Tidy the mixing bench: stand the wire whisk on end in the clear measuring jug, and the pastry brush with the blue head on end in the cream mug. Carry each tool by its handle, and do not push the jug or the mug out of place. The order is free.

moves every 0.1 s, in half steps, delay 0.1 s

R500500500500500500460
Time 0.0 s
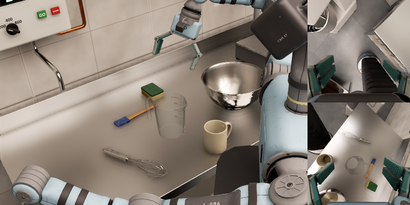C533 R505646534460590483414470541120e587605537 L428694392500600500520500598120e484655380

R485506517497512502460
R463516544491528507460
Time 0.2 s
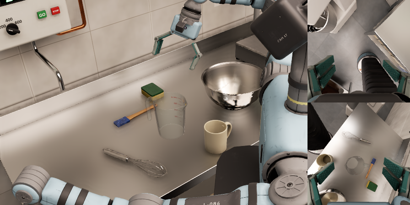C533 R505646534460590483414470541120e587605537 L428694392500600500520500598120e484655380

R449528565486542511460
R443534577484550512460
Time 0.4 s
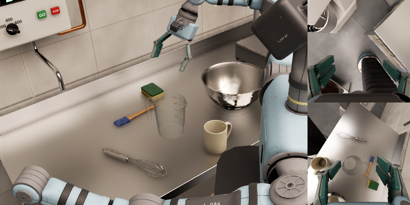C533 R500649540455588484421470554084e585606538 L428694392500600500520500598120e484655380

R443538583483554514460
R450538582481554515460
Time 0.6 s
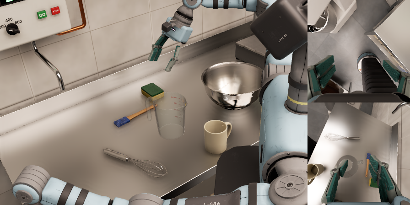C533 R493653548449585487435471570050e582607538 L428694392500600500520500598120e484655380

R460540582481554515460
R468542583480556513500
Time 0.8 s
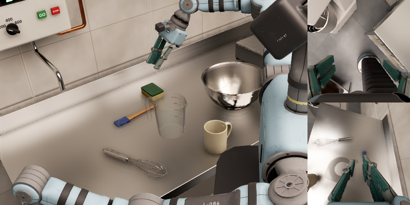C533 R488658557442581491451475584016e578608539 L428694392500600500520500598120e484655380

R474544581481554512500
R480546582481556512500
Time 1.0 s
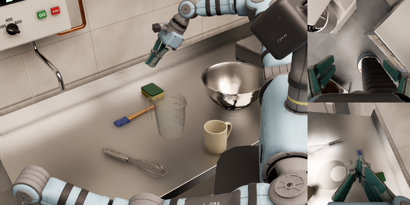C533 R485663566438578496470481593000e575609540 L428694392500600500520500598120e484655380

R485544575480554510500
R491542573482552509500
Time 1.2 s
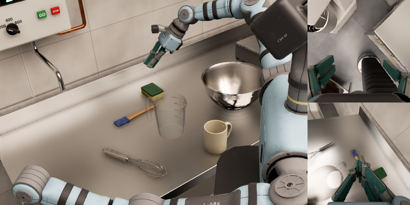C533 R484668574435576503490488599000e571611540 L428694392500600500520500598120e484655380

R494536563485546507500
R497530548489536506500
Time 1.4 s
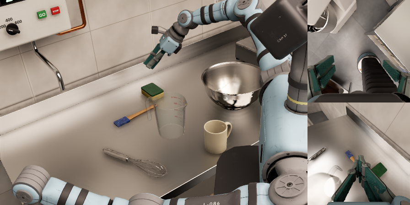C533 R483672582434574509508495600000e567612540 L428694392500600500520500598120e484655380

R499520531494524505500
R501508514498512501500
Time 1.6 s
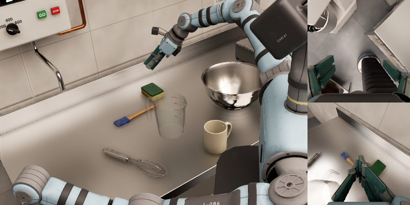C533 R483675586434573514520499598000e564613540 L428694392500600500520500598120e484655380

hold
hold
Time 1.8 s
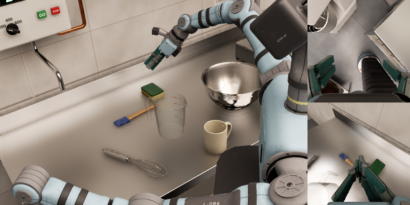C533 R483676587434573515523500597000e563614540 L428694392500600500520500598120e484655380

hold
R500504500 L500504500
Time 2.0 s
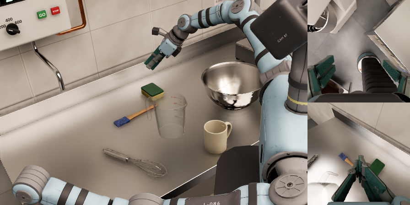C533 R483676587434573516523500597000e563613540 L428694392500600500520500598120e484655380

R500516500e500518500 L500516500e500518500
R500532500e500534500 L500532500e500534500
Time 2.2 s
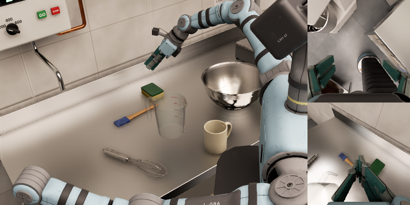C533 R483676587434573516523500597000e563614540 L428694392500600500520500598120e484655380

R498546501e498546501 L502546499e500546500
R498552501e496548501 L500552500e502548499
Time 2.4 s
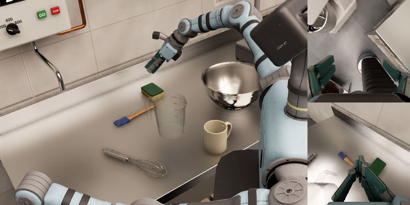C533 R483681587434573516523500597000e563617540 L428699392500600500520500598120e484658380

R500550500e498546501 L500550500e502546499
R500540500e500540500 L500540500e500540500
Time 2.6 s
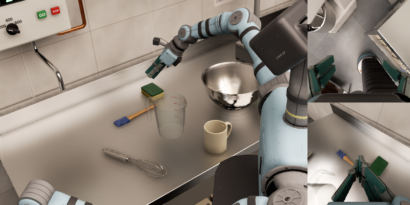C533 R482687587434573516523500597000e562623540 L428705392500600500520500598120e484664380

R502536499e500540500 L500536500e500538500
R502536499e502540499 L502538499e500540500
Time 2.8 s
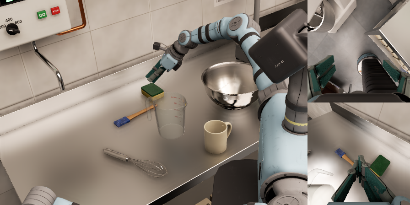C533 R482692587434573516523499597000e562627540 L428710392500600500520500598120e484669380

R500538500e500540500 L502538499e500540500
R499536498e500538500 L499536498e500536500
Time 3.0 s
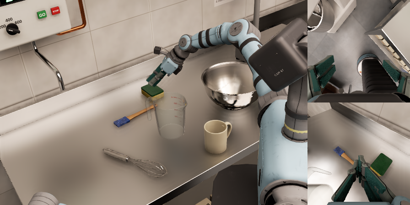C533 R483695587434573516523499597000e563632540 L428713392500600500520500598120e484673380

R499530498e503536500 L499530498e497534500
R500516500e504526499 L500516500e498522501
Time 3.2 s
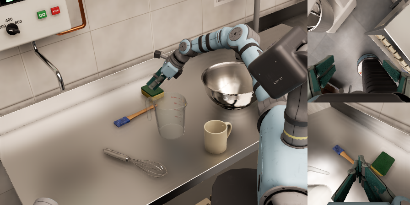C533 R482700587434573516523499597000e562636540 L428718392500600500520500598120e484678380

hold
hold
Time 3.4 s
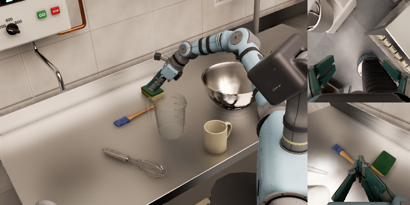C533 R482702587434573516523499597000e563639540 L428719392500600500520500598120e484681380

hold
hold
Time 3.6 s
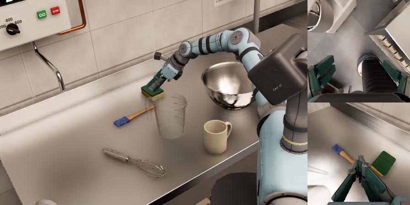C533 R482701587434573516523499597000e563639540 L428719392500600500520500598120e484680380

R497502500
R491512502498500501500
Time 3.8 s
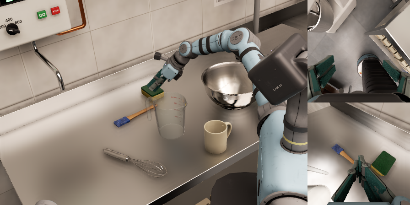C533 R482701587434573516523500597000e563639540 L428719392500600500520500598120e484680380

R484522502
R478534502
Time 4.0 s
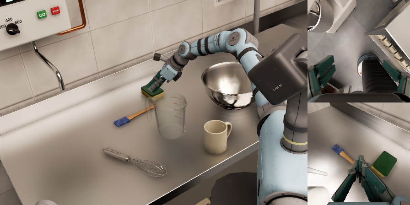C533 R482702587434573515523500597000e561639540 L428719392500600500520500598120e484680380

R478542502
R487546503
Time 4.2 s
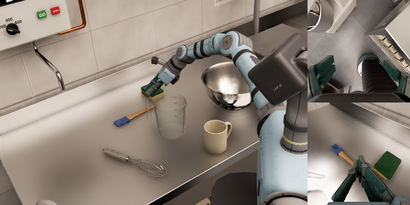C533 R479707588434573515523500597000e556641539 L428719392500600500520500598120e484680380

R494544502
R498538501
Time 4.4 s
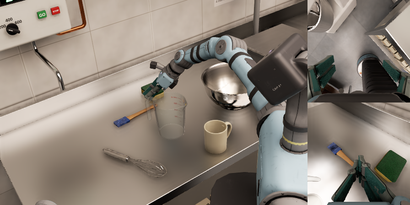C533 R477712588434573515523500597000e552643539 L428719392500600500520500598120e484680380

R502530499
R502518499
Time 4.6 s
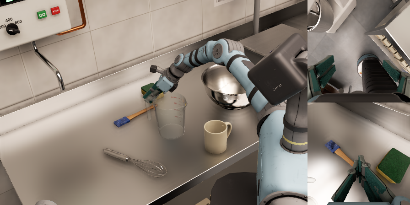C533 R477716588434573515523500597000e550645538 L428719392500600500520500598120e484680380

hold
hold
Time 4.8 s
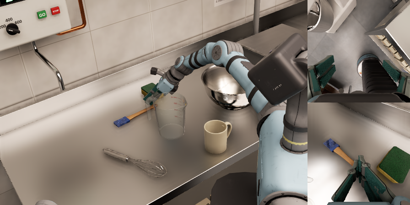C533 R477718588434573515523500597000e549647538 L428719392500600500520500598120e484680380

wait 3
R502502499
R502506499
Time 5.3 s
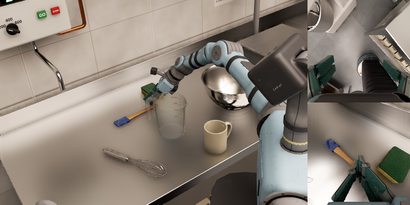C533 R477718588434573515523500597000e549647538 L428719392500600500520500598120e484680380

R502508499
R500508500
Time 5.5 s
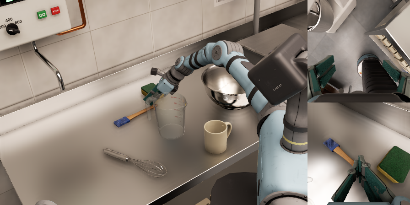C533 R477718588433573515523500597000e549647538 L428719392500600500520500598120e484680380

R500508500
R500508500
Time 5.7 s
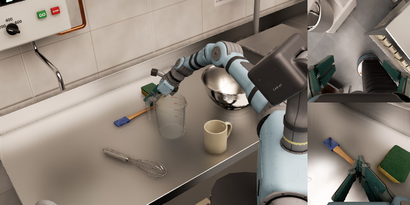C533 R477719588434573515523500597000e549647538 L428719392500600500520500598120e484680380

R500508500
R500500500
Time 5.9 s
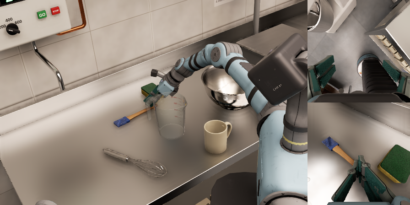C533 R477720588433573515523500597000e548648538 L428719392500600500520500598120e484680380

hold
hold
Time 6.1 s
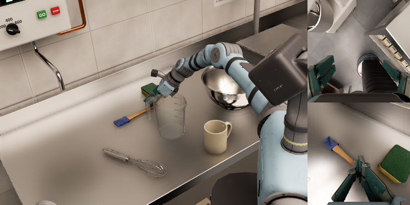C533 R477720588433573516523500597000e548648538 L428719391500600500520500598120e484680380

hold
hold
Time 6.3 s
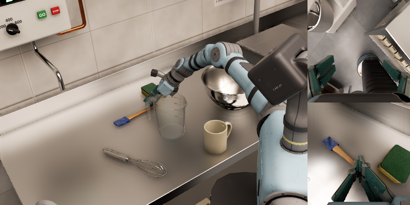C533 R477720588434573515523500597000e548648538 L428719392500600500520500598120e484680380

hold
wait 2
R504502499500502497500
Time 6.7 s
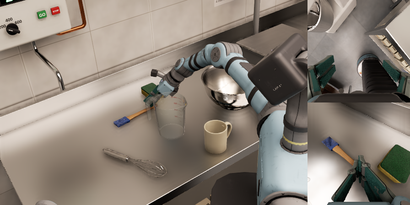C533 R477720588434573515523500597000e548648538 L428719392500600500520500598120e484680380

R514502499498506491500
R523504500495508487500
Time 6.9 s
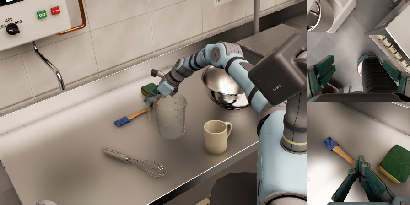C533 R477720588434573516523500597000e549647538 L428719392500600500520500598120e484680380

R527504499492510483500
R530502499492512481500
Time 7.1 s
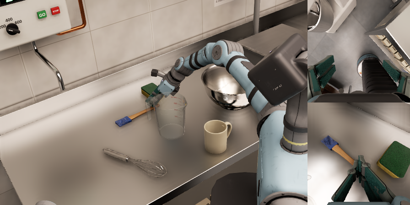C533 R480720588438577516526500596000e549646538 L428719391500600500520500598120e484680380

R530504499492512481500
R530504499491512479500
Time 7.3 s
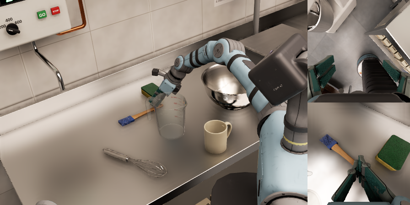C533 R483720587445582517531501595000e550645538 L428719392500600500520500598120e484680380

R530504499491510479500
R532502498492510481500
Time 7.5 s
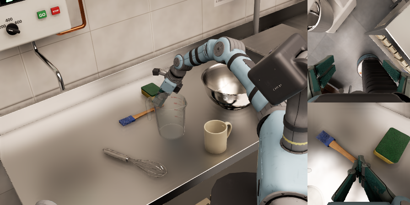C533 R487721587452586516535502594000e550644538 L428719392500600500520500598120e484680380

R533504497494512479500
R532504498494512479500
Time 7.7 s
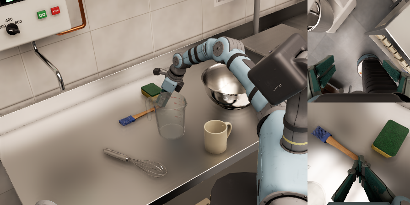C533 R490721587459590515539502592000e550643538 L428719392500600500520500598120e484680380

R530504499492510481500
R527506499492510481500
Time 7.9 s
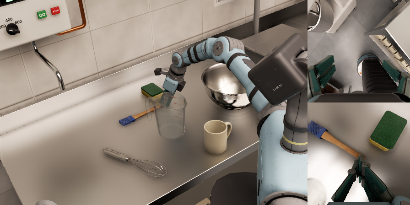C533 R494722587466593515543501590000e549643538 L428719392500600500520500598120e484680380

R524506499495510484500
R519504498496506488500
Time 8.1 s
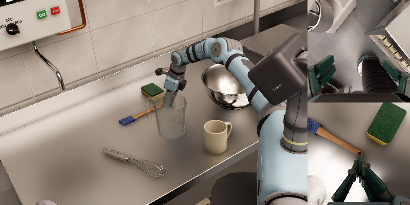C533 R497722587473596513546501589000e548644537 L428719392500600500520500598120e484680380

R509500498
hold
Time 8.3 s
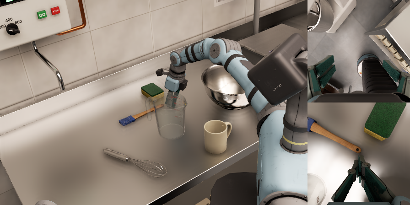C533 R499723587478597512549500587000e547644537 L428719392500600500520500598120e484680380

hold
R497466502502496503500
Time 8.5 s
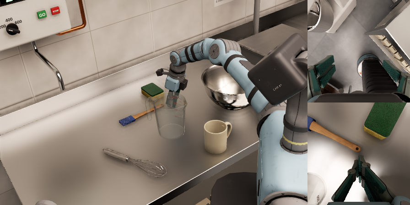C533 R499723587479597512549500587000e547644537 L428719392500600500520500598120e484680380

R489434506505488509540
R475434510512474519540
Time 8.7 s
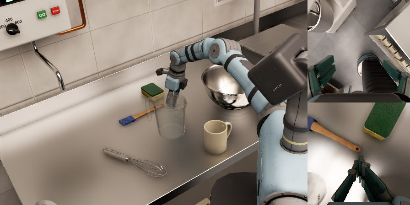C533 R499720588478597512548500588000e548643537 L428719392500600500520500598120e484680380

R464450513517460525540
R459464506519452521532
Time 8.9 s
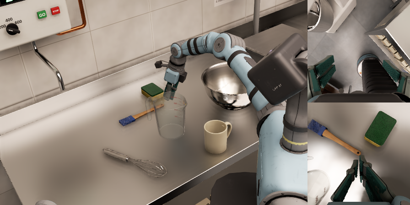C533 R496712589470595514540499592011e551640537 L428719392500600500520500598120e484680380

R459470499521450514500
R464476490518450504500
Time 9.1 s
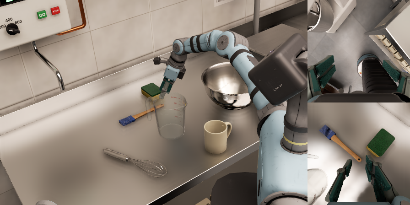C533 R492708589461591514523495597042e553639538 L428719392500600500520500598120e484680380

R474480483513452495500
R482484481510460490500
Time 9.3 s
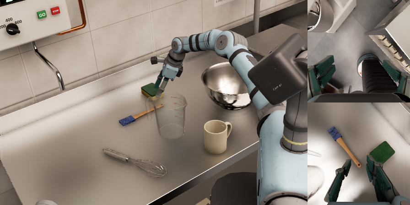C533 R488706589457589513504488599042e551638537 L428719392500600500520500598120e484680380

R491488482507470489500
R497494490503484495500
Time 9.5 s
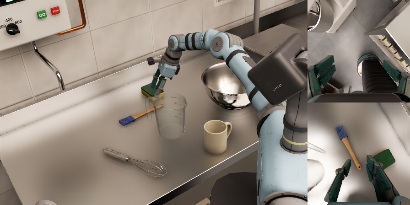C533 R486704586458590510488484598042e548638536 L428719392500600500520500598120e484680380

R500500497502496499500
hold
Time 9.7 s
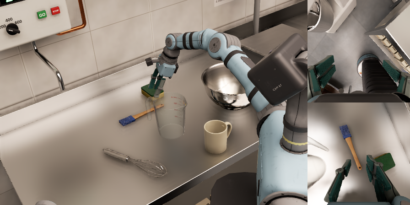C533 R485703585460591509481483597042e546638535 L428719392500600500520500598120e484680380

hold
hold
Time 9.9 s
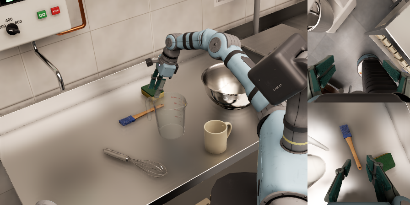C533 R486703585460591509481482596042e546638535 L428719392500600500520500598120e484680380

R500508500e497512500 L500510500e500510500
R500526500e497528500 L500526500e500526500
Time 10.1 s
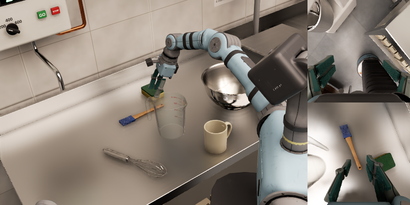C533 R485704585460591509481482597042e546638535 L428720392500600500520500598120e484680380

R500540500e500540500 L500540500e500540500
R500546500e500544500 L500546500e500546500
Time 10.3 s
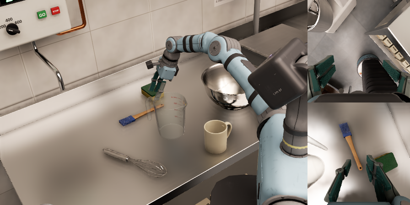C533 R486706585460591509481483597042e546641535 L428722392500600500520500598120e484683380

R500546500e500544500 L500546500e500546500
R500536500e500540500 L500536500e500538500
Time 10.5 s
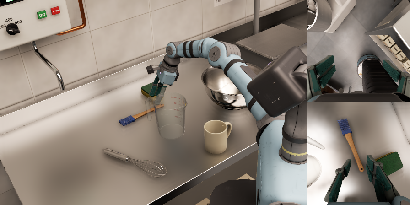C533 R485713585460591509481483597042e546646535 L428729392500600500520500598120e484688380

R500518500e500526500 L502518499e500524500
hold
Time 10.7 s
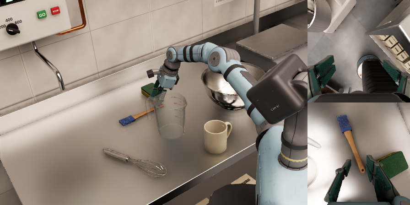C533 R485716585460591509481483597042e546650535 L428732392500600500520500598120e484693380

hold
hold
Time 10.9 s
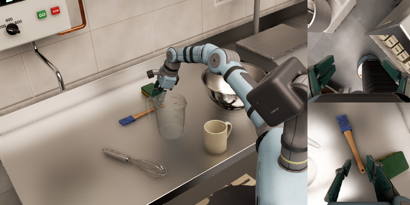C533 R485716585460591509481482597042e546652535 L428732392500600500520500598120e484694380

L500502500
hold
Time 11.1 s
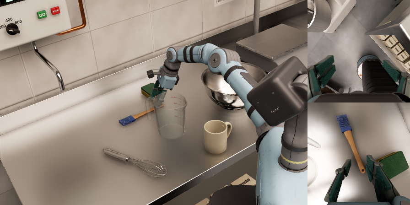C533 R485717585460591509481482597042e546652535 L428733392500600500520500598120e484694380

R500502500
R498506501
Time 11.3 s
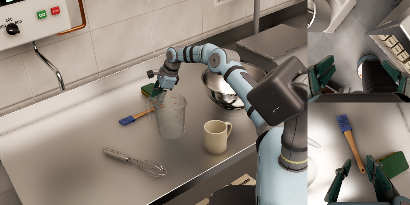C533 R485717585460591509481482597042e546652535 L428733392500600500520500598120e484694380

R497510502
R497510502
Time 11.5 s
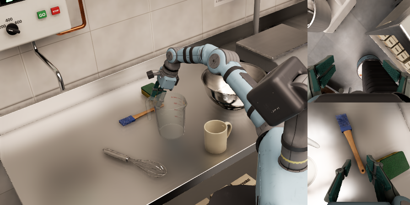C533 R485718585460591509481483597042e546652535 L428733392500600500520500598120e484694380

R498510501
R498512501
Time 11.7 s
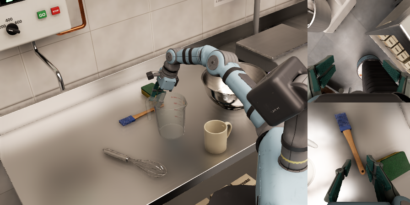C533 R485719586460591509481483597042e545653535 L428733392500600500520500598120e484694380

R498510501
R498508501
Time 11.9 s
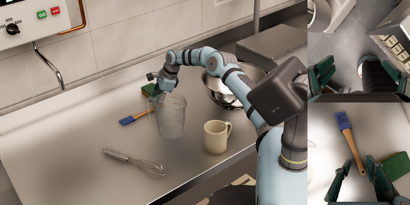C533 R485720586460591508481483597042e544654535 L428733392500600500520500598120e484694380

R498508501
R498508501
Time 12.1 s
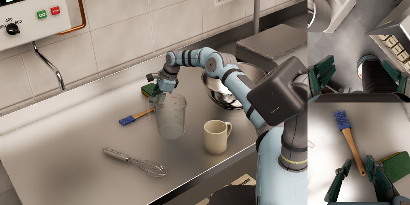C533 R484721586460591508481483597042e544655535 L428733392500600500520500598120e484694380

R498508501
R498510501
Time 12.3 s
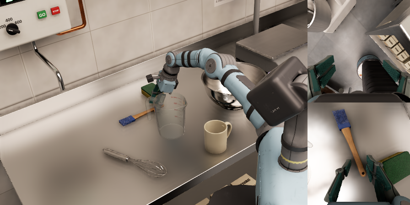C533 R484722586460591509481483597042e543656535 L428733392500600500520500598120e484694380

R500510500
R500500500
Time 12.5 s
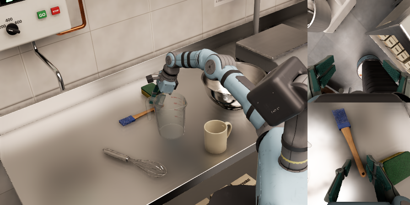C533 R484722586460591508481483597042e543656535 L428733392500600500520500598120e484694380

hold
R500500503
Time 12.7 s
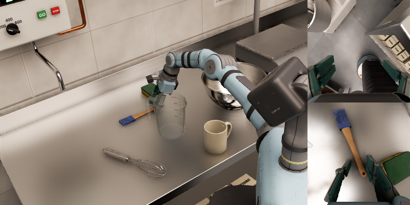C533 R484722586460591509481483597042e543656535 L428733392500600500520500598120e484694380

hold
hold
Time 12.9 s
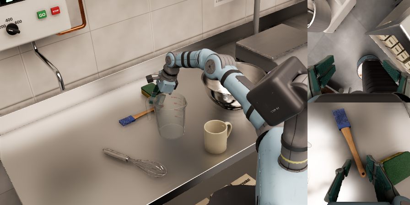C533 R484722586460591508481483597042e543656535 L428733392500600500520500598120e484694380

hold
R500502500500500500492
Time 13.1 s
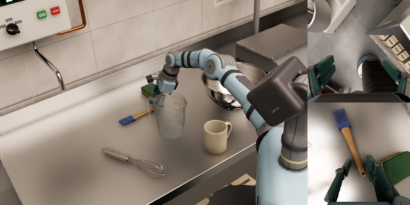C533 R484722586460591509481483597042e543656535 L428733392500600500520500598120e484694380

R500502500500500500486
hold
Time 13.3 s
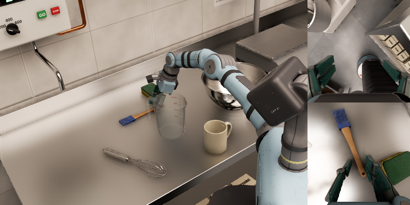C533 R484723586460591509481483597033e543656535 L428733392500600500520500598120e484694380

R500502500500500500493
hold
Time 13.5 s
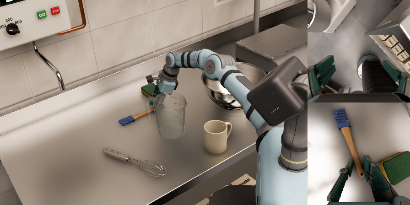C533 R484723586460591509481483597028e543656535 L428733392500600500520500598120e484694380

hold
hold
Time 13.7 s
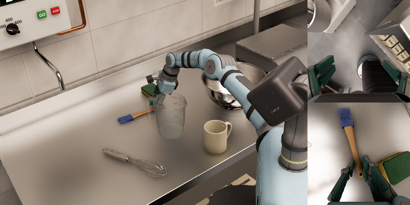C533 R484723586460591509481482597023e543656535 L428733392500600500520500598120e484694380

R500502500499500498490
R500504500500500500490
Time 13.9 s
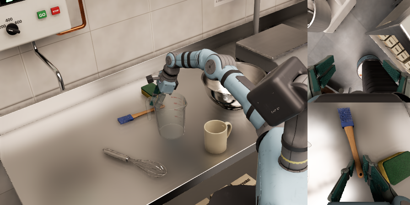C533 R484723586460591509481483597022e543656535 L428733392500600500520500598120e484694380

R500504500500500500480
R500504500
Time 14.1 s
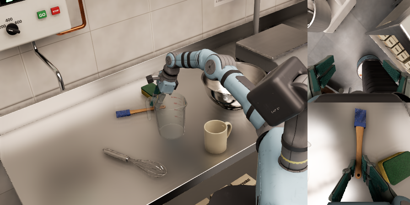C533 R484723586460591509481482596017e543656535 L428733392500600500520500598120e484694380

hold
hold
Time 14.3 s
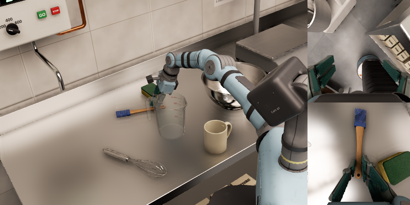C533 R484723586460591509480482596017e543657535 L428733392500600500520500598120e484694380

hold
R500498500e500494500 L498492501e500492500
R500484500e500482500 L500480500e500480500
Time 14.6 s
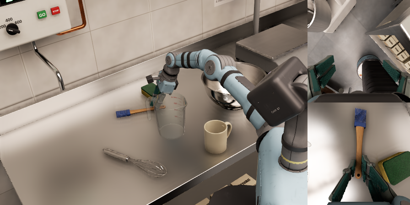C533 R484723586460591509480483596016e542657535 L428733392500600500520500598120e484694380

R500468500e500468500 L500468500e500468500
R502454499e503458500 L502458499e500460500
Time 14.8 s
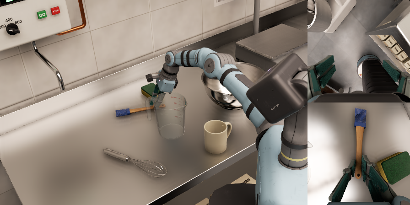C533 R484720587461592508480483597016e542655535 L428730392500600500520500598120e484692380

R500448497e503454500 L502450499e498456501
R502456499e500458500 L502456499e500458500
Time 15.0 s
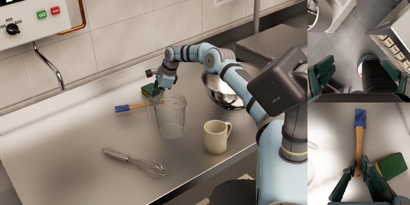C533 R484715586461592508481483597016e543650535 L428724392500600500520500598120e484687380

R500458500e500458500 L500458500e500458500
R500460500e501458502 L500460500e500458500
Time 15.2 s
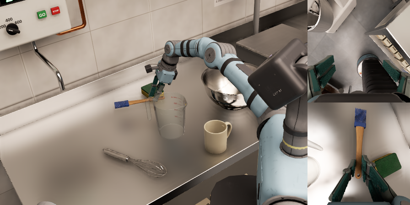C533 R484710586461592508480483597016e543646535 L428719392500600500520500598120e484682381

R500458500e500458500 L500458500e500458500
R500458500e500458500 L500458500e500458500
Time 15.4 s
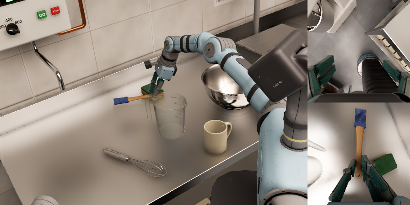C533 R484705586461592508480483597016e543641535 L428715392500600500520500598120e484678381

R502458499e500458500 L502460499e500460500
R502456499e501456502 L500458500e500458500
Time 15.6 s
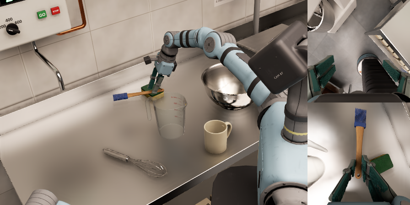C533 R484701586461592508480483597016e543636535 L428710392500600500520500598120e484673381

R500458500e501458502 L500460500e500458500
R500458500e500458500 L500458500e500458500
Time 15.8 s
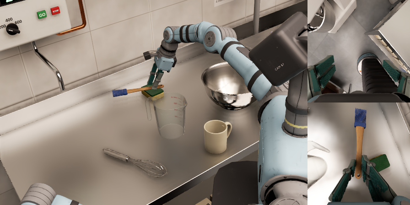C533 R484697586461592508480483597016e543632535 L428707392500600500520500598120e484668381

R500462500e500460500 L500462500e500462500
R500472500e498466501 L502472499e502468499
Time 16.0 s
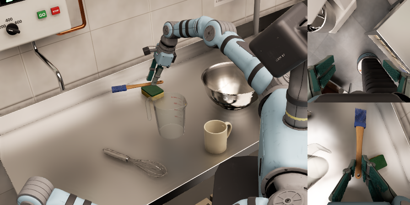C533 R484691586461592508480483597016e543627535 L428701392500600500520500598120e484663381

R499486498 L502486499
hold
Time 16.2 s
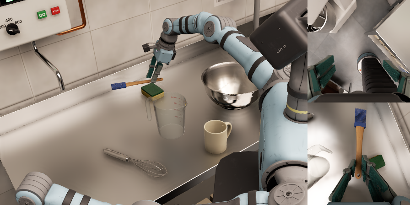C533 R484689586461592508480483597016e542623535 L428698392500600500520500598120e484660381

hold
hold
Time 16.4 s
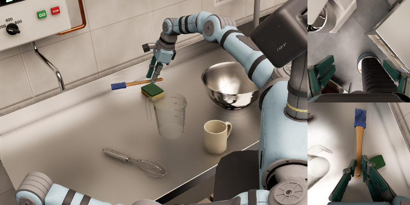C533 R484689586461592508480483597016e542622535 L428698392500600500520500598120e484659380

hold
R509474465483512498500
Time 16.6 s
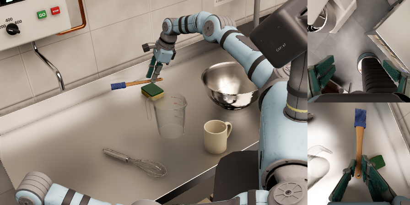C533 R484689586461592508480483597016e542623535 L428698392500600500520500598120e484659380

R515452428466524496500
R521444403457528493500
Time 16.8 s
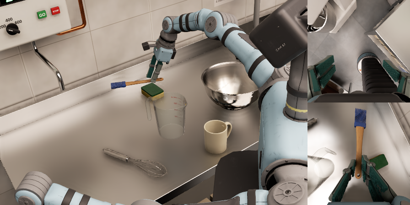C533 R485686582462592503487491599016e544620535 L428698392500600500520500598120e484659380

R525450389453530489500
R529462381452530484500
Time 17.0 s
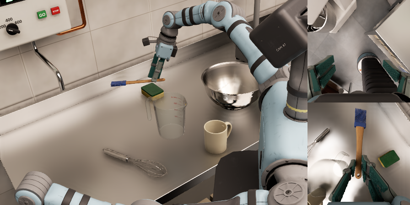C533 R487680571464593493498507600016e549613535 L428698392500600500520500598120e484659380

R530472380454530480500
R535476382456526476500 L498500501
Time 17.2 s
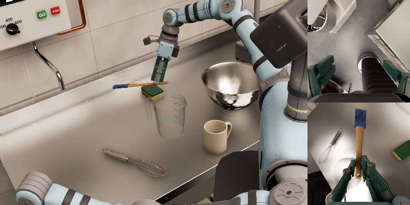C533 R489677561467593485508519598016e554608534 L428698392500600500520500598120e484659380

R540474382459524474500
R547470385464522470500
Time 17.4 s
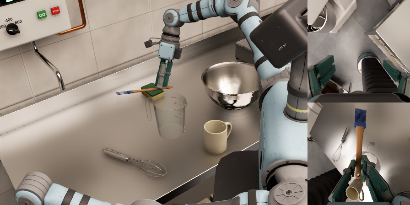C533 R493675548472592474520532593016e559605534 L428698392500600500520500598120e484659381

R553466390467520467500
R564462394466522463500
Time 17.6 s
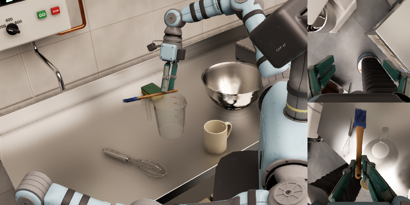C533 R499671533481591462535542584016e563603534 L428698392500600500520500598120e484659381

R572462403468522459500
R580464417472522451500
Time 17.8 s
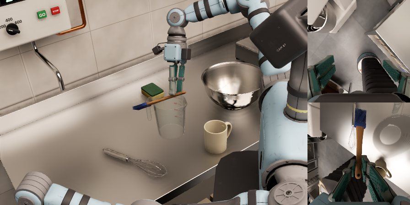C533 R506666522490588454549545575016e567602534 L428698392500600500520500598120e484659381

R584466435477522447500
R582470456485522445500
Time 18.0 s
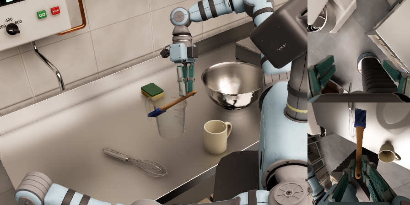C533 R512664515498585448559543568016e571601534 L428698392500600500520500598120e484659381

R582476474493522442500
R577484488496520442500
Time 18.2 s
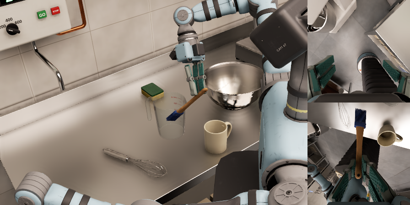C533 R523660509513581442576530558016e574603535 L428698392500600500520500598120e484659380

R573492496498518446500
R560498499499512453500
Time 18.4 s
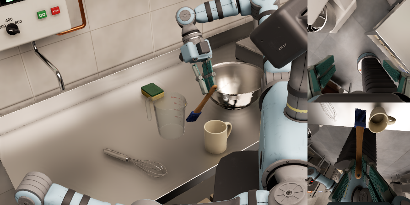C533 R532658508524576440585513551016e576605536 L428698392500600500520500598120e484659380

R546504500499506463500
R527504499500502477500
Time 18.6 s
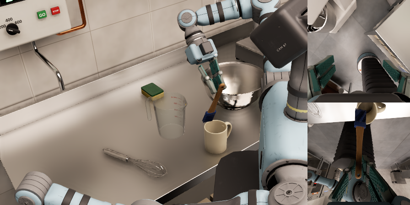C533 R538658508533571438588500547016e578609538 L428698392500600500520500598120e484659380

R510500500
hold
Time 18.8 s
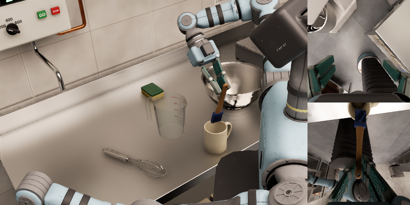C533 R540659508537569438588495547016e577610538 L428698392500600500520500598120e484659381

hold
R500528500
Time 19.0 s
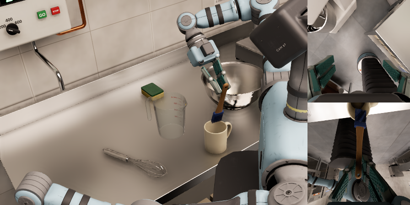C533 R540659508538569438588494547016e577610538 L428698392500600500520500598120e484659381

R497556502500500503500
R498572504
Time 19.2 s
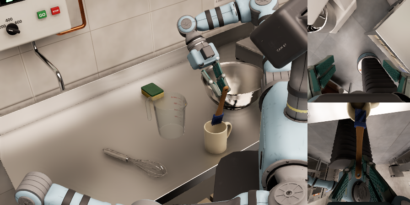C533 R540661508538569438588494547016e577611539 L428698392500600500520500598120e484659381

R496576505
R498566504
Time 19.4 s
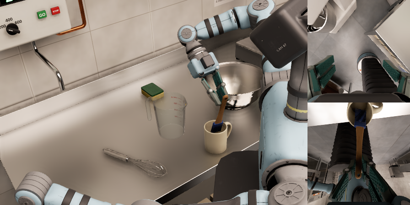C533 R540672509537568437588495547016e576616541 L428698392500600500520500598120e484659380

R498556504
R497540502
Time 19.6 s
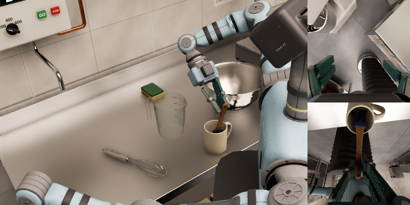C533 R540679509538568437588495547016e575619541 L428698392500600500520500598120e484659381

R498526501
R500512500
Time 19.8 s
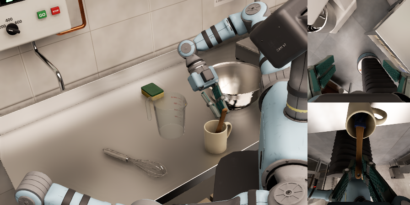C533 R539683510537569438588495547016e573619541 L428698392500600500520500598120e484659381

R500504500
hold
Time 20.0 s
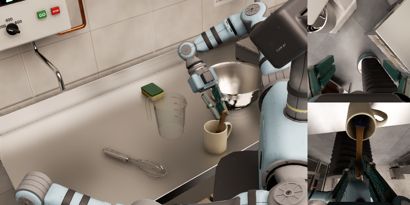C533 R539684510537569438588495547016e573620542 L428698392500600500520500598120e484659381

R500498500
hold
hold
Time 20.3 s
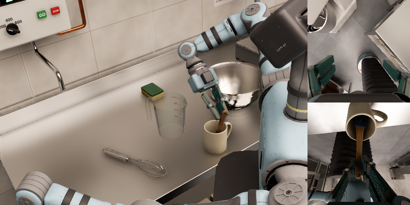C533 R539684510537569438588495547016e573620542 L428698392500600500520500598120e484659381

hold
R499498498
hold
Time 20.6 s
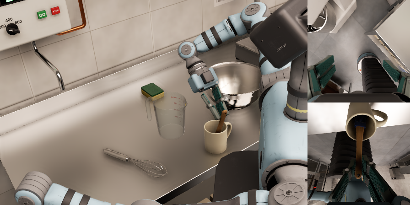C533 R539684510537569438588495547016e573619542 L428698392500600500520500598120e484659381

hold
hold
R500500500500500500540
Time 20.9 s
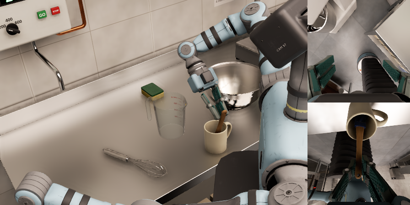C533 R539684509537569438588495547016e572619541 L428698392500600500520500598120e484659381

R500500500500500500540
R502498499500500500540
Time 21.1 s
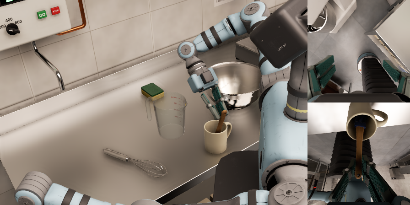C533 R539684510537569438588495547020e572619541 L428698392500600500520500598120e484659381

R502498499500500500539
hold
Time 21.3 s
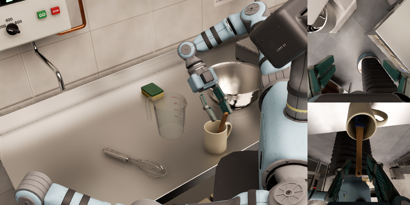C533 R539684509537569438588495547053e572619541 L428698392500600500520500598120e484659381

hold
R495486509
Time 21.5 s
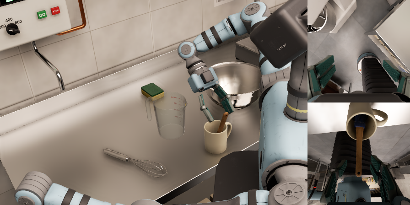C533 R539684509537569438588495547065e572619541 L428698392500600500520500598120e484659381

R484458528
R479444534
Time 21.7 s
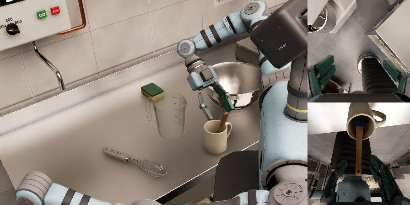C533 R539683510537569438588495547065e572618541 L428698392500600500520500598120e484659381

R479448532
R484462522
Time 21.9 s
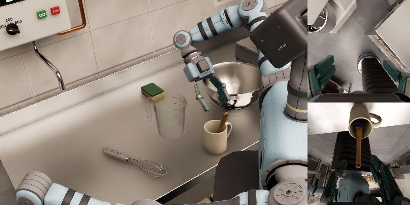C533 R536676515537569438588495547065e570613539 L428698392500600500520500598120e484659381

R493482511
hold
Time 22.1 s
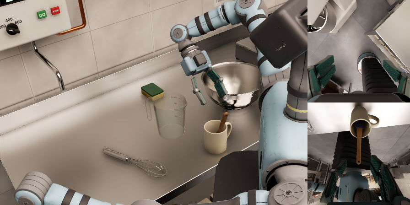C533 R534672517537569438588495547065e567610538 L428698392500600500520500598120e484659381

hold
hold
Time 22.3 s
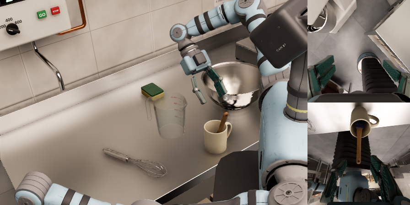C533 R534671518537569438588495547065e567610538 L428698392500600500520500598120e484659381

hold
hold
R500502500
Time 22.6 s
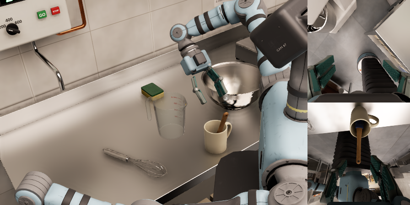C533 R534671518537569438588495547065e567610538 L428698392500600500520500598120e484659381

hold
hold
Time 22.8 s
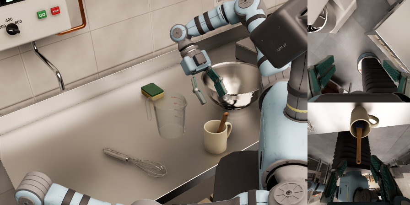C533 R534672518537569438588495547065e567610538 L428698392500600500520500598120e484659381

hold
R486490498511502514495
R471478495521504527500
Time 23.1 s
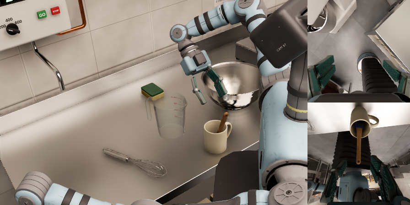C533 R534672518537569438588495547065e567610538 L428698392500600500520500598120e484659381

R464470493527506535500
R464466493529508541500
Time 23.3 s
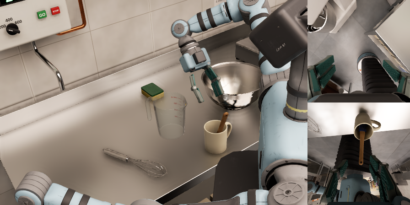C533 R531670517529577443589500546060e571608537 L428698392500600500520500598120e484659381

R464462493530508542500
R468458492528506542500
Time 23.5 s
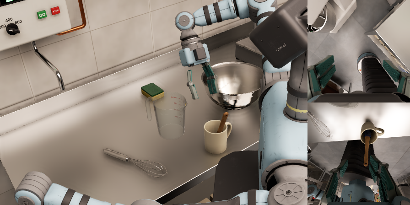C533 R527666517515587453589509544060e577608537 L428698392500600500520500598120e484659381

R480456490525504539500
R490456490523502536500
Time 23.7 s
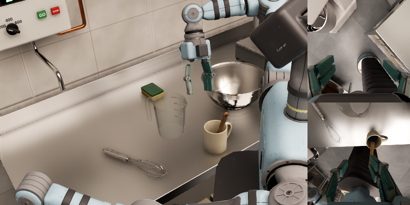C533 R523661516500593463588518544060e583608537 L428698392500600500520500598120e484659381

R504456489521500530500
R517456489518498524500
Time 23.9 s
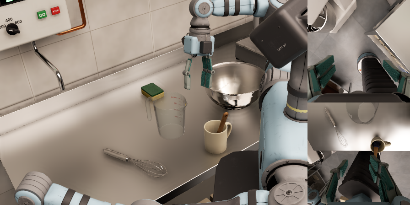C533 R522656515486595472586526545060e589612537 L428698392500600500520500598120e484659381

R534460491511494514500
R545466493504492505500
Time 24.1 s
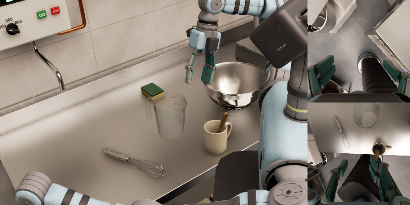C533 R524651514477595480583530548060e593615538 L428698392500600500520500598120e484659381

R549474495500490497500
R547484499497490490500
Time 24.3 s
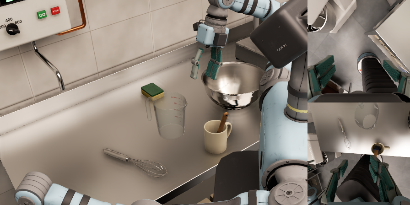C533 R528646513474595482580532550060e593622540 L428698392500600500520500598120e484659380

R530494499497492490500
hold
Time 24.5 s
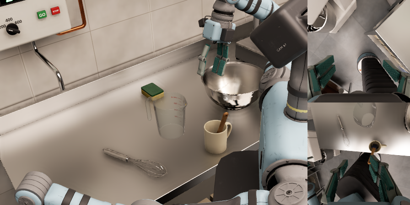C533 R533644512476595480579531553060e593625540 L428698392500600500520500598120e484659380

R504502499
hold
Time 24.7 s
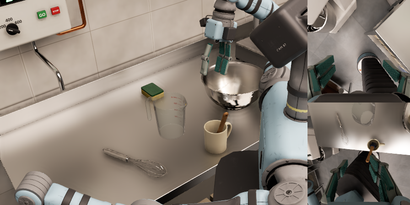C533 R535644512478595479579530554060e593625540 L428698392500600500520500598120e484659381

hold
hold
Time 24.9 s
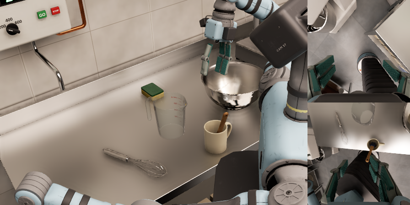C533 R535644512479596479579529554060e593625540 L428698392500600500520500598120e484659381

R498500501501500502500
R485498509499500506500
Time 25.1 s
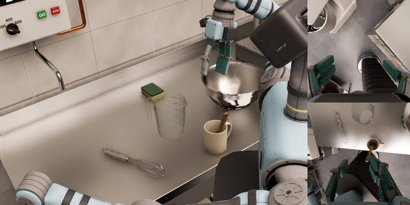C533 R535644512479596479579529554060e593625540 L428698392500600500520500598120e484659381

R462494522497498515500e471530512
R435490540497498525500e455548517
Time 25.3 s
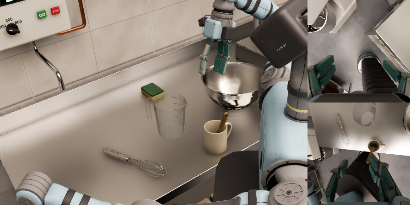C533 R532644514476595479578532554060e592625541 L428698392500600500520500598120e484659381

R410490557497498532500e445554515
R389494572498500537500e433564512
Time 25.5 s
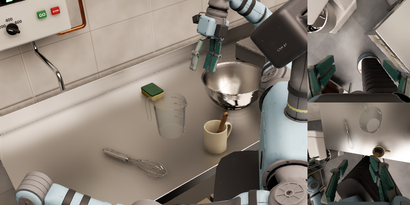C533 R524643519466591476573541554060e587631543 L428698392500600500520500598120e484659381

R376504582498506540500e418568506
R365520587499508534500e405576495
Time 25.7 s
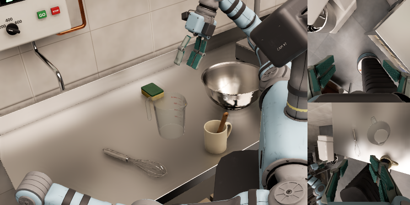C533 R512643528454585474567552554060e579637544 L428698392500600500520500598120e484659380

R357546586501510527500e391576484
R356574569502510516500
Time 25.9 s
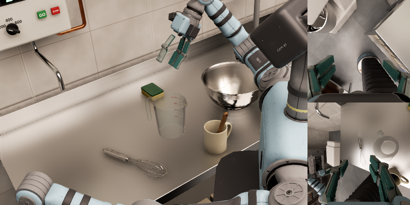C533 R497646537445579473561560551060e568646544 L428698392500600500520500598120e484659381

R360606545505508503500
R372628511508502491500
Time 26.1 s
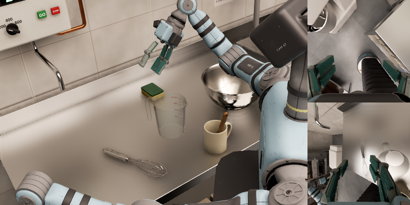C533 R485653543441576473560563550060e555653540 L428698392500600500520500598120e484659381

R389640478511494481500
R413636446513486475500
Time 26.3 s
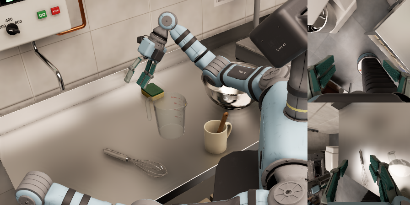C533 R468671544446580473562559552060e542659533 L428698392500600500520500598120e484659381

R433628423516478472500
R454610414516474472500
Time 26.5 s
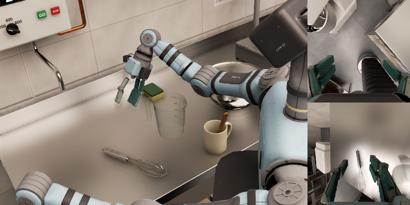C533 R461683539454585472563553556060e531663525 L428698392500600500520500598120e484659381

R470590417515474473500
R483564430514476479500
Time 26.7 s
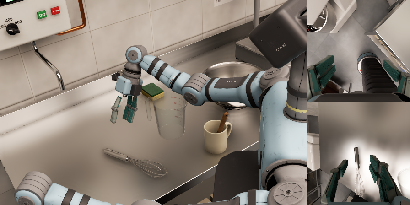C533 R455698528470591473562541568060e523665517 L428698392500600500520500598120e484659381

R492542448509482485500
R498520474505490494500
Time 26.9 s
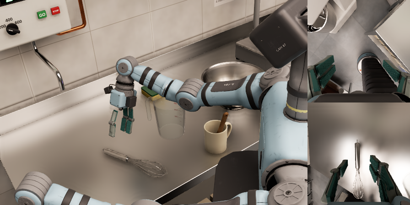C533 R453704521479594474558533575060e518665510 L428698392500600500520500598120e484659381

R501506492
hold
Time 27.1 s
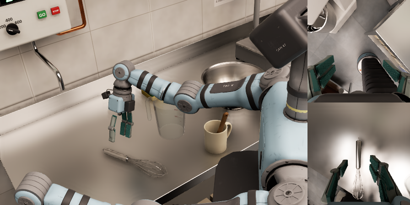C533 R453706519481595475556531577060e516665507 L428698392500600500520500598120e484659381

hold
hold
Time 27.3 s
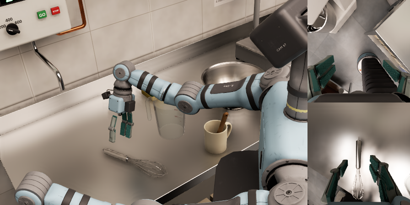C533 R453706519481595475556531577060e516666507 L428698392500600500520500598120e484659381

R498516494499498498475
R496536488
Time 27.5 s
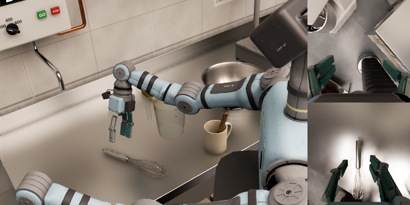C533 R453706519481595475556531577060e516666507 L428698392500600500520500598120e484659381

R493546485
R492546486
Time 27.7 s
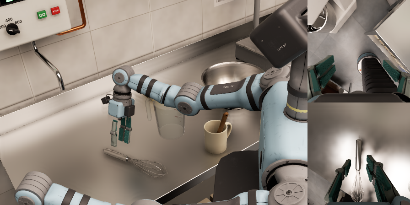C533 R453710517482595474556531577043e516666506 L428698392500600500520500598120e484659381

R493540488
R494534489
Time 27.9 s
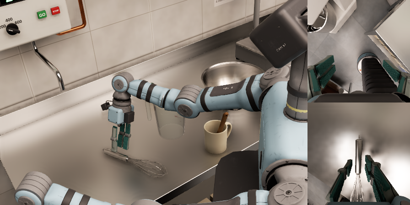C533 R452716515483595474556531577035e516668505 L428698392500600500520500598120e484659381

R495526494
R496516495500498500485
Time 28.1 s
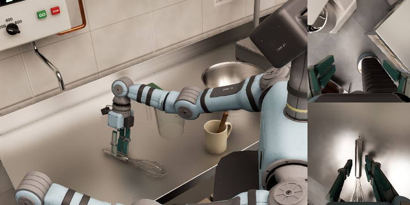C533 R451720514483595474556531577035e516669504 L428698392500600500520500598120e484659381

R498510497
R499506498
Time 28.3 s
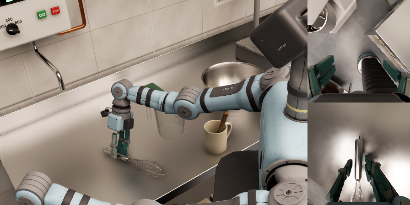C533 R451721514483595474555531577034e515668503 L428698392500600500520500598120e484659381

hold
R500500500503502500497
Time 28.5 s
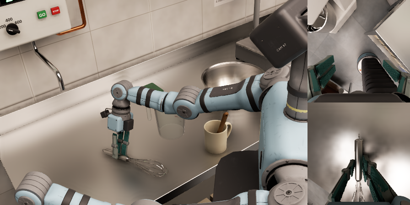C533 R450722514483595474555531577021e515668503 L428698392500600500520500598120e484659381

hold
R500500500500500500490
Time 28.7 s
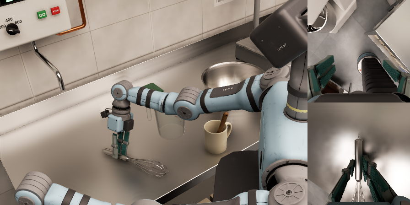C533 R450722514482595475556530577020e515668503 L428698392500600500520500598120e484659381

R500500500498500501490
R500500500500500500490
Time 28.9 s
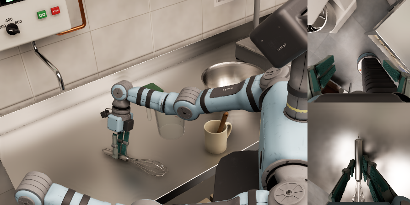C533 R450722514482595475556531577020e515668503 L428698392500600500520500598120e484659381

hold
R502500499
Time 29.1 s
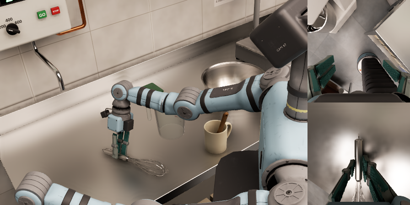C533 R450722514482595475556530577020e515668503 L428698392500600500520500598120e484659381

hold
hold
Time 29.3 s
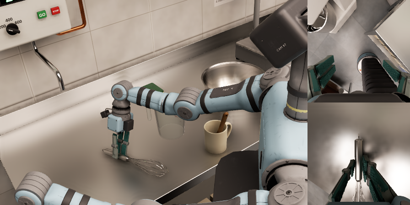C533 R450722514482595475556530577020e515669503 L428698392500600500520500598120e484659381

R501464504498498501500
R499424511499494506500
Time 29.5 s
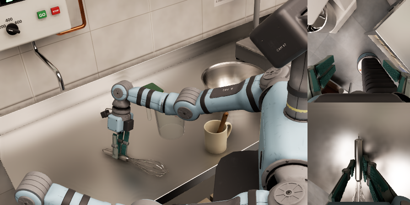C533 R451722514483595475556531577020e515669503 L428698392500600500520500598120e484659381

R498402520498488514500
R497396528496482521500
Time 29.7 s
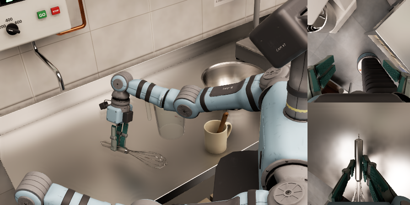C533 R450712515480595475552532579020e515668504 L428698392500600500520500598120e484659381

R497390535495480529500
R502396539494478535500
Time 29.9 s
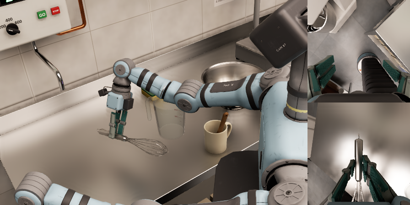C533 R450700519473592472543538582020e516665508 L428698392500600500520500598120e484659381

R513396543495478539500
R523396543497478538500
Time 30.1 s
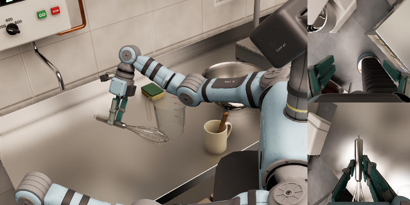C533 R450689523463587468531544584020e519662513 L428698392500600500520500598120e484659380

R531396539498478540500
R537398537498478540500
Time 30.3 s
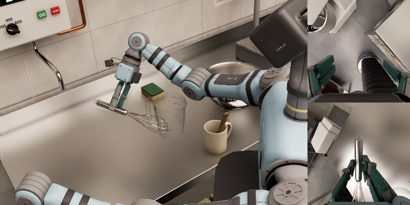C533 R453678528453581464517548586020e523661519 L428698392500600500520500598120e484659380

R543398535500478538500
R546402533498480537500
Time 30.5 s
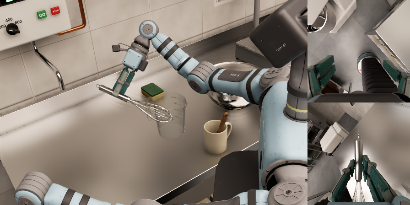C533 R457667532445573460503550587020e528659524 L428698392500600500520500598120e484659380

R553404532498478540500
R557412531498476540500
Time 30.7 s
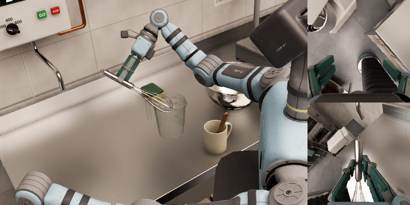C533 R462656535438565456490549586020e534656530 L428698392500600500520500598120e484659380

R563422532499472544500
R562438530500470548500
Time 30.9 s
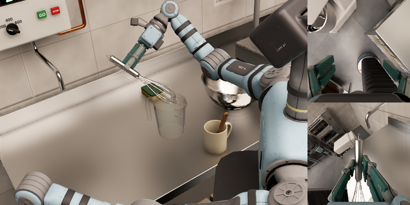C533 R467649538434558451479548585020e540653534 L428698392500600500520500598120e484659380

R554460527503472546500
R546476523506474543500
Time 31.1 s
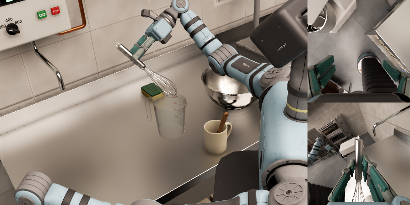C533 R475641542430543442457540581020e546651538 L428698392500600500520500598120e484659380

R534488517507480538500
R524496512507486528500
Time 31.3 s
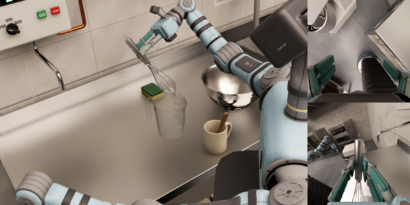C533 R480639545430533437445530578020e551650540 L428698392500600500520500598120e484659380

R512498506504492515500
hold
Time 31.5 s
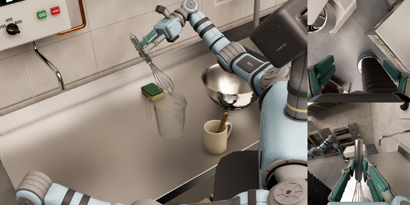C533 R482639546430528435439523576020e554651540 L428698392500600500520500598120e484659380

hold
hold
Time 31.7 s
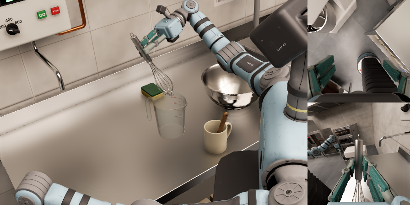C533 R482639546430528434438523575020e554651540 L428698392500600500520500598120e484659380

R503524495503500500500
R506548495
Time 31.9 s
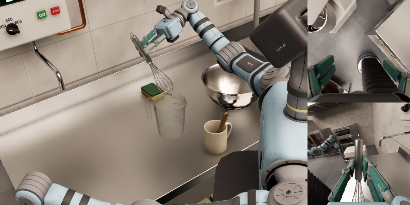C533 R482640546430528434438522576020e554651540 L428698392500600500520500598120e484659381

R508562497
R507574499
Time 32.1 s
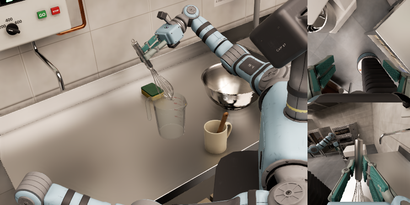C533 R482646545430528435438521576020e557654541 L428698392500600500520500598120e484659381

R506576501
R503578500
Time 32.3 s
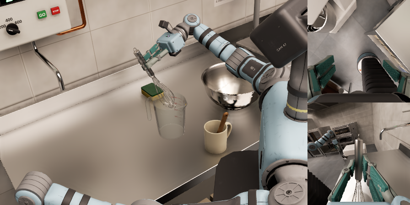C533 R483654545430528435438522576020e561657541 L428698392500600500520500598120e484659381

R504574499
R504568499
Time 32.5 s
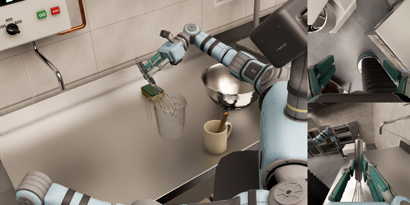C533 R483663545430528435438522576020e563660540 L428698392500600500520500598120e484659381

R504560499
R503550500
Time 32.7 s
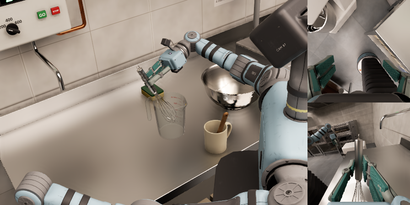C533 R484669545430528435438522576020e565663540 L428698392500600500520500598120e484659381

R502538499
R502524499
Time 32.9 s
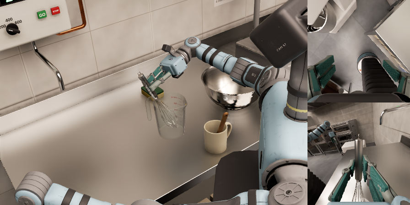C533 R484676545430528435438522576020e565665539 L428698392500600500520500598120e484659381

R502512499
R500502500502500499500
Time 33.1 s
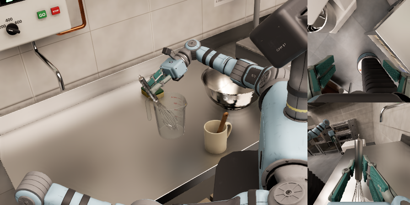C533 R484678545430528435438522576020e565666538 L428698392500600500520500598120e484659381

hold
R500498500
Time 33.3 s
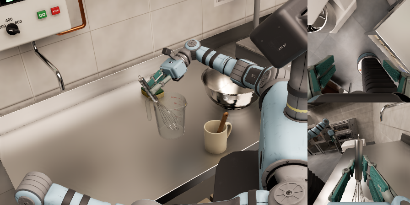C533 R484678545430529435438522576020e564666538 L428698392500600500520500598120e484659381

R500498500500500500540
R502498499500500500540
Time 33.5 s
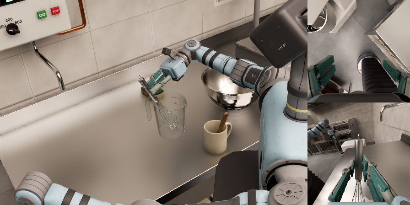C533 R484678545430529435438522576020e564666538 L428698392500600500520500598120e484659381

R502500499500500500540
R502500499500500500540
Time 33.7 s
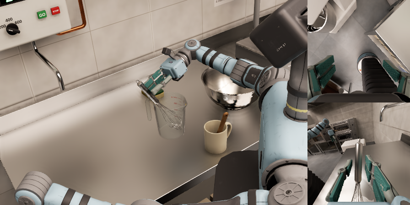C533 R484678545430529435439522576044e565666538 L428698392500600500520500598120e484659381

hold
hold
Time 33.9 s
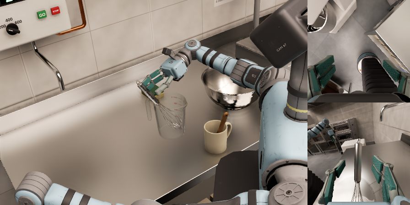C533 R484678545430529435439522576073e565666538 L428698392500600500520500598120e484659381

R502496503
R522480521
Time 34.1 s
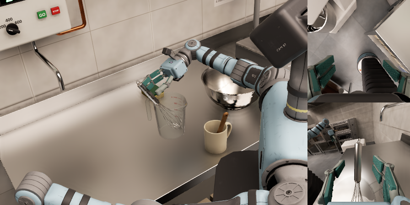C533 R484678545430529435438522576075e565666538 L428698392500600500520500598120e484659381

R545464541500500500540
R558458551500500500540
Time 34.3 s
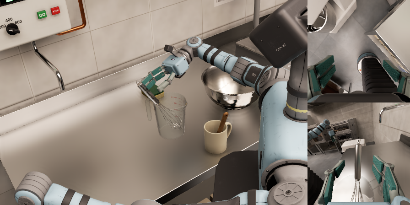C533 R487675549430529435439522576078e565664539 L428698392500600500520500598120e484659380

R555458551500500500537
R542466538
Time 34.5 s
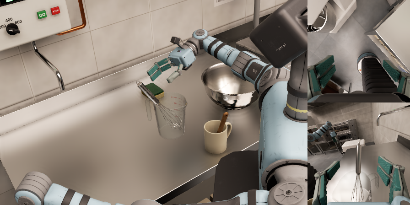C533 R494670555430529435439521576108e566660541 L428698392500600500520500598120e484659381

R526478523
R511490511
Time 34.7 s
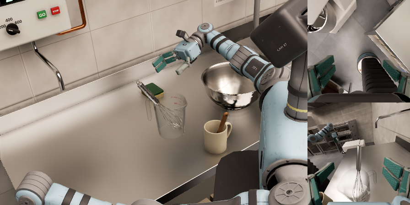C533 R498667559429529435439521576120e565656542 L428698392500600500520500598120e484659380

hold
R500498497
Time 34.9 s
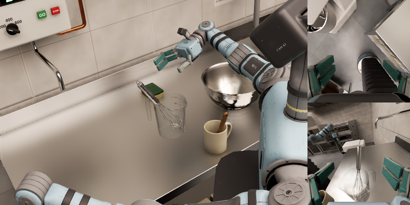C533 R499666560430529435439521576120e563654542 L428698392500600500520500598120e484659380

hold
hold
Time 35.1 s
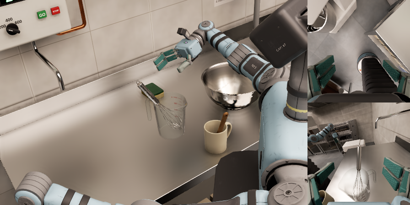C533 R499666559430529435439522576120e563654542 L428698392500600500520500598120e484659380

hold
R500500500
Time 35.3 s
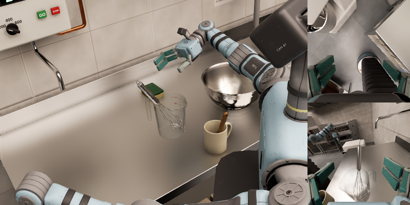C533 R499666559430529435439522576120e563654542 L428698392500600500520500598120e484659381

hold
hold
hold
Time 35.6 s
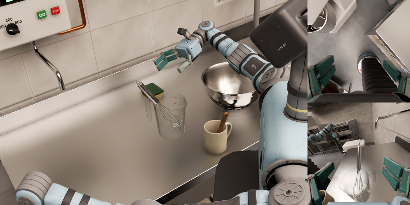C533 R499666559430529435439522576120e563654542 L428698392500600500520500598120e484659381

hold
hold
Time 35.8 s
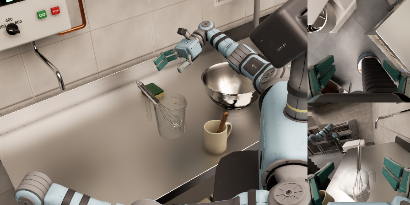C533 R499666559430529435439522576120e563654542 L428698392500600500520500598120e484659381

hold
hold
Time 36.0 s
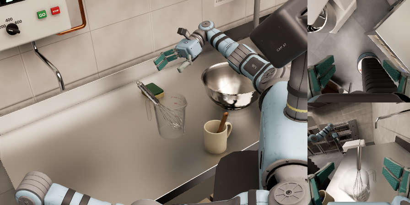C533 R499666559430529435439522576120e563654542 L428698392500600500520500598120e484659381

hold
hold
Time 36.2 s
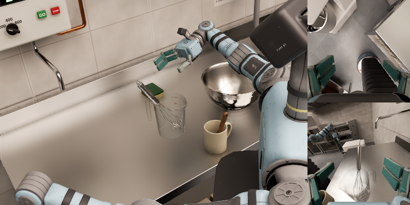C533 R499666559430529435439522576120e563654542 L428698392500600500520500598120e484659381

done
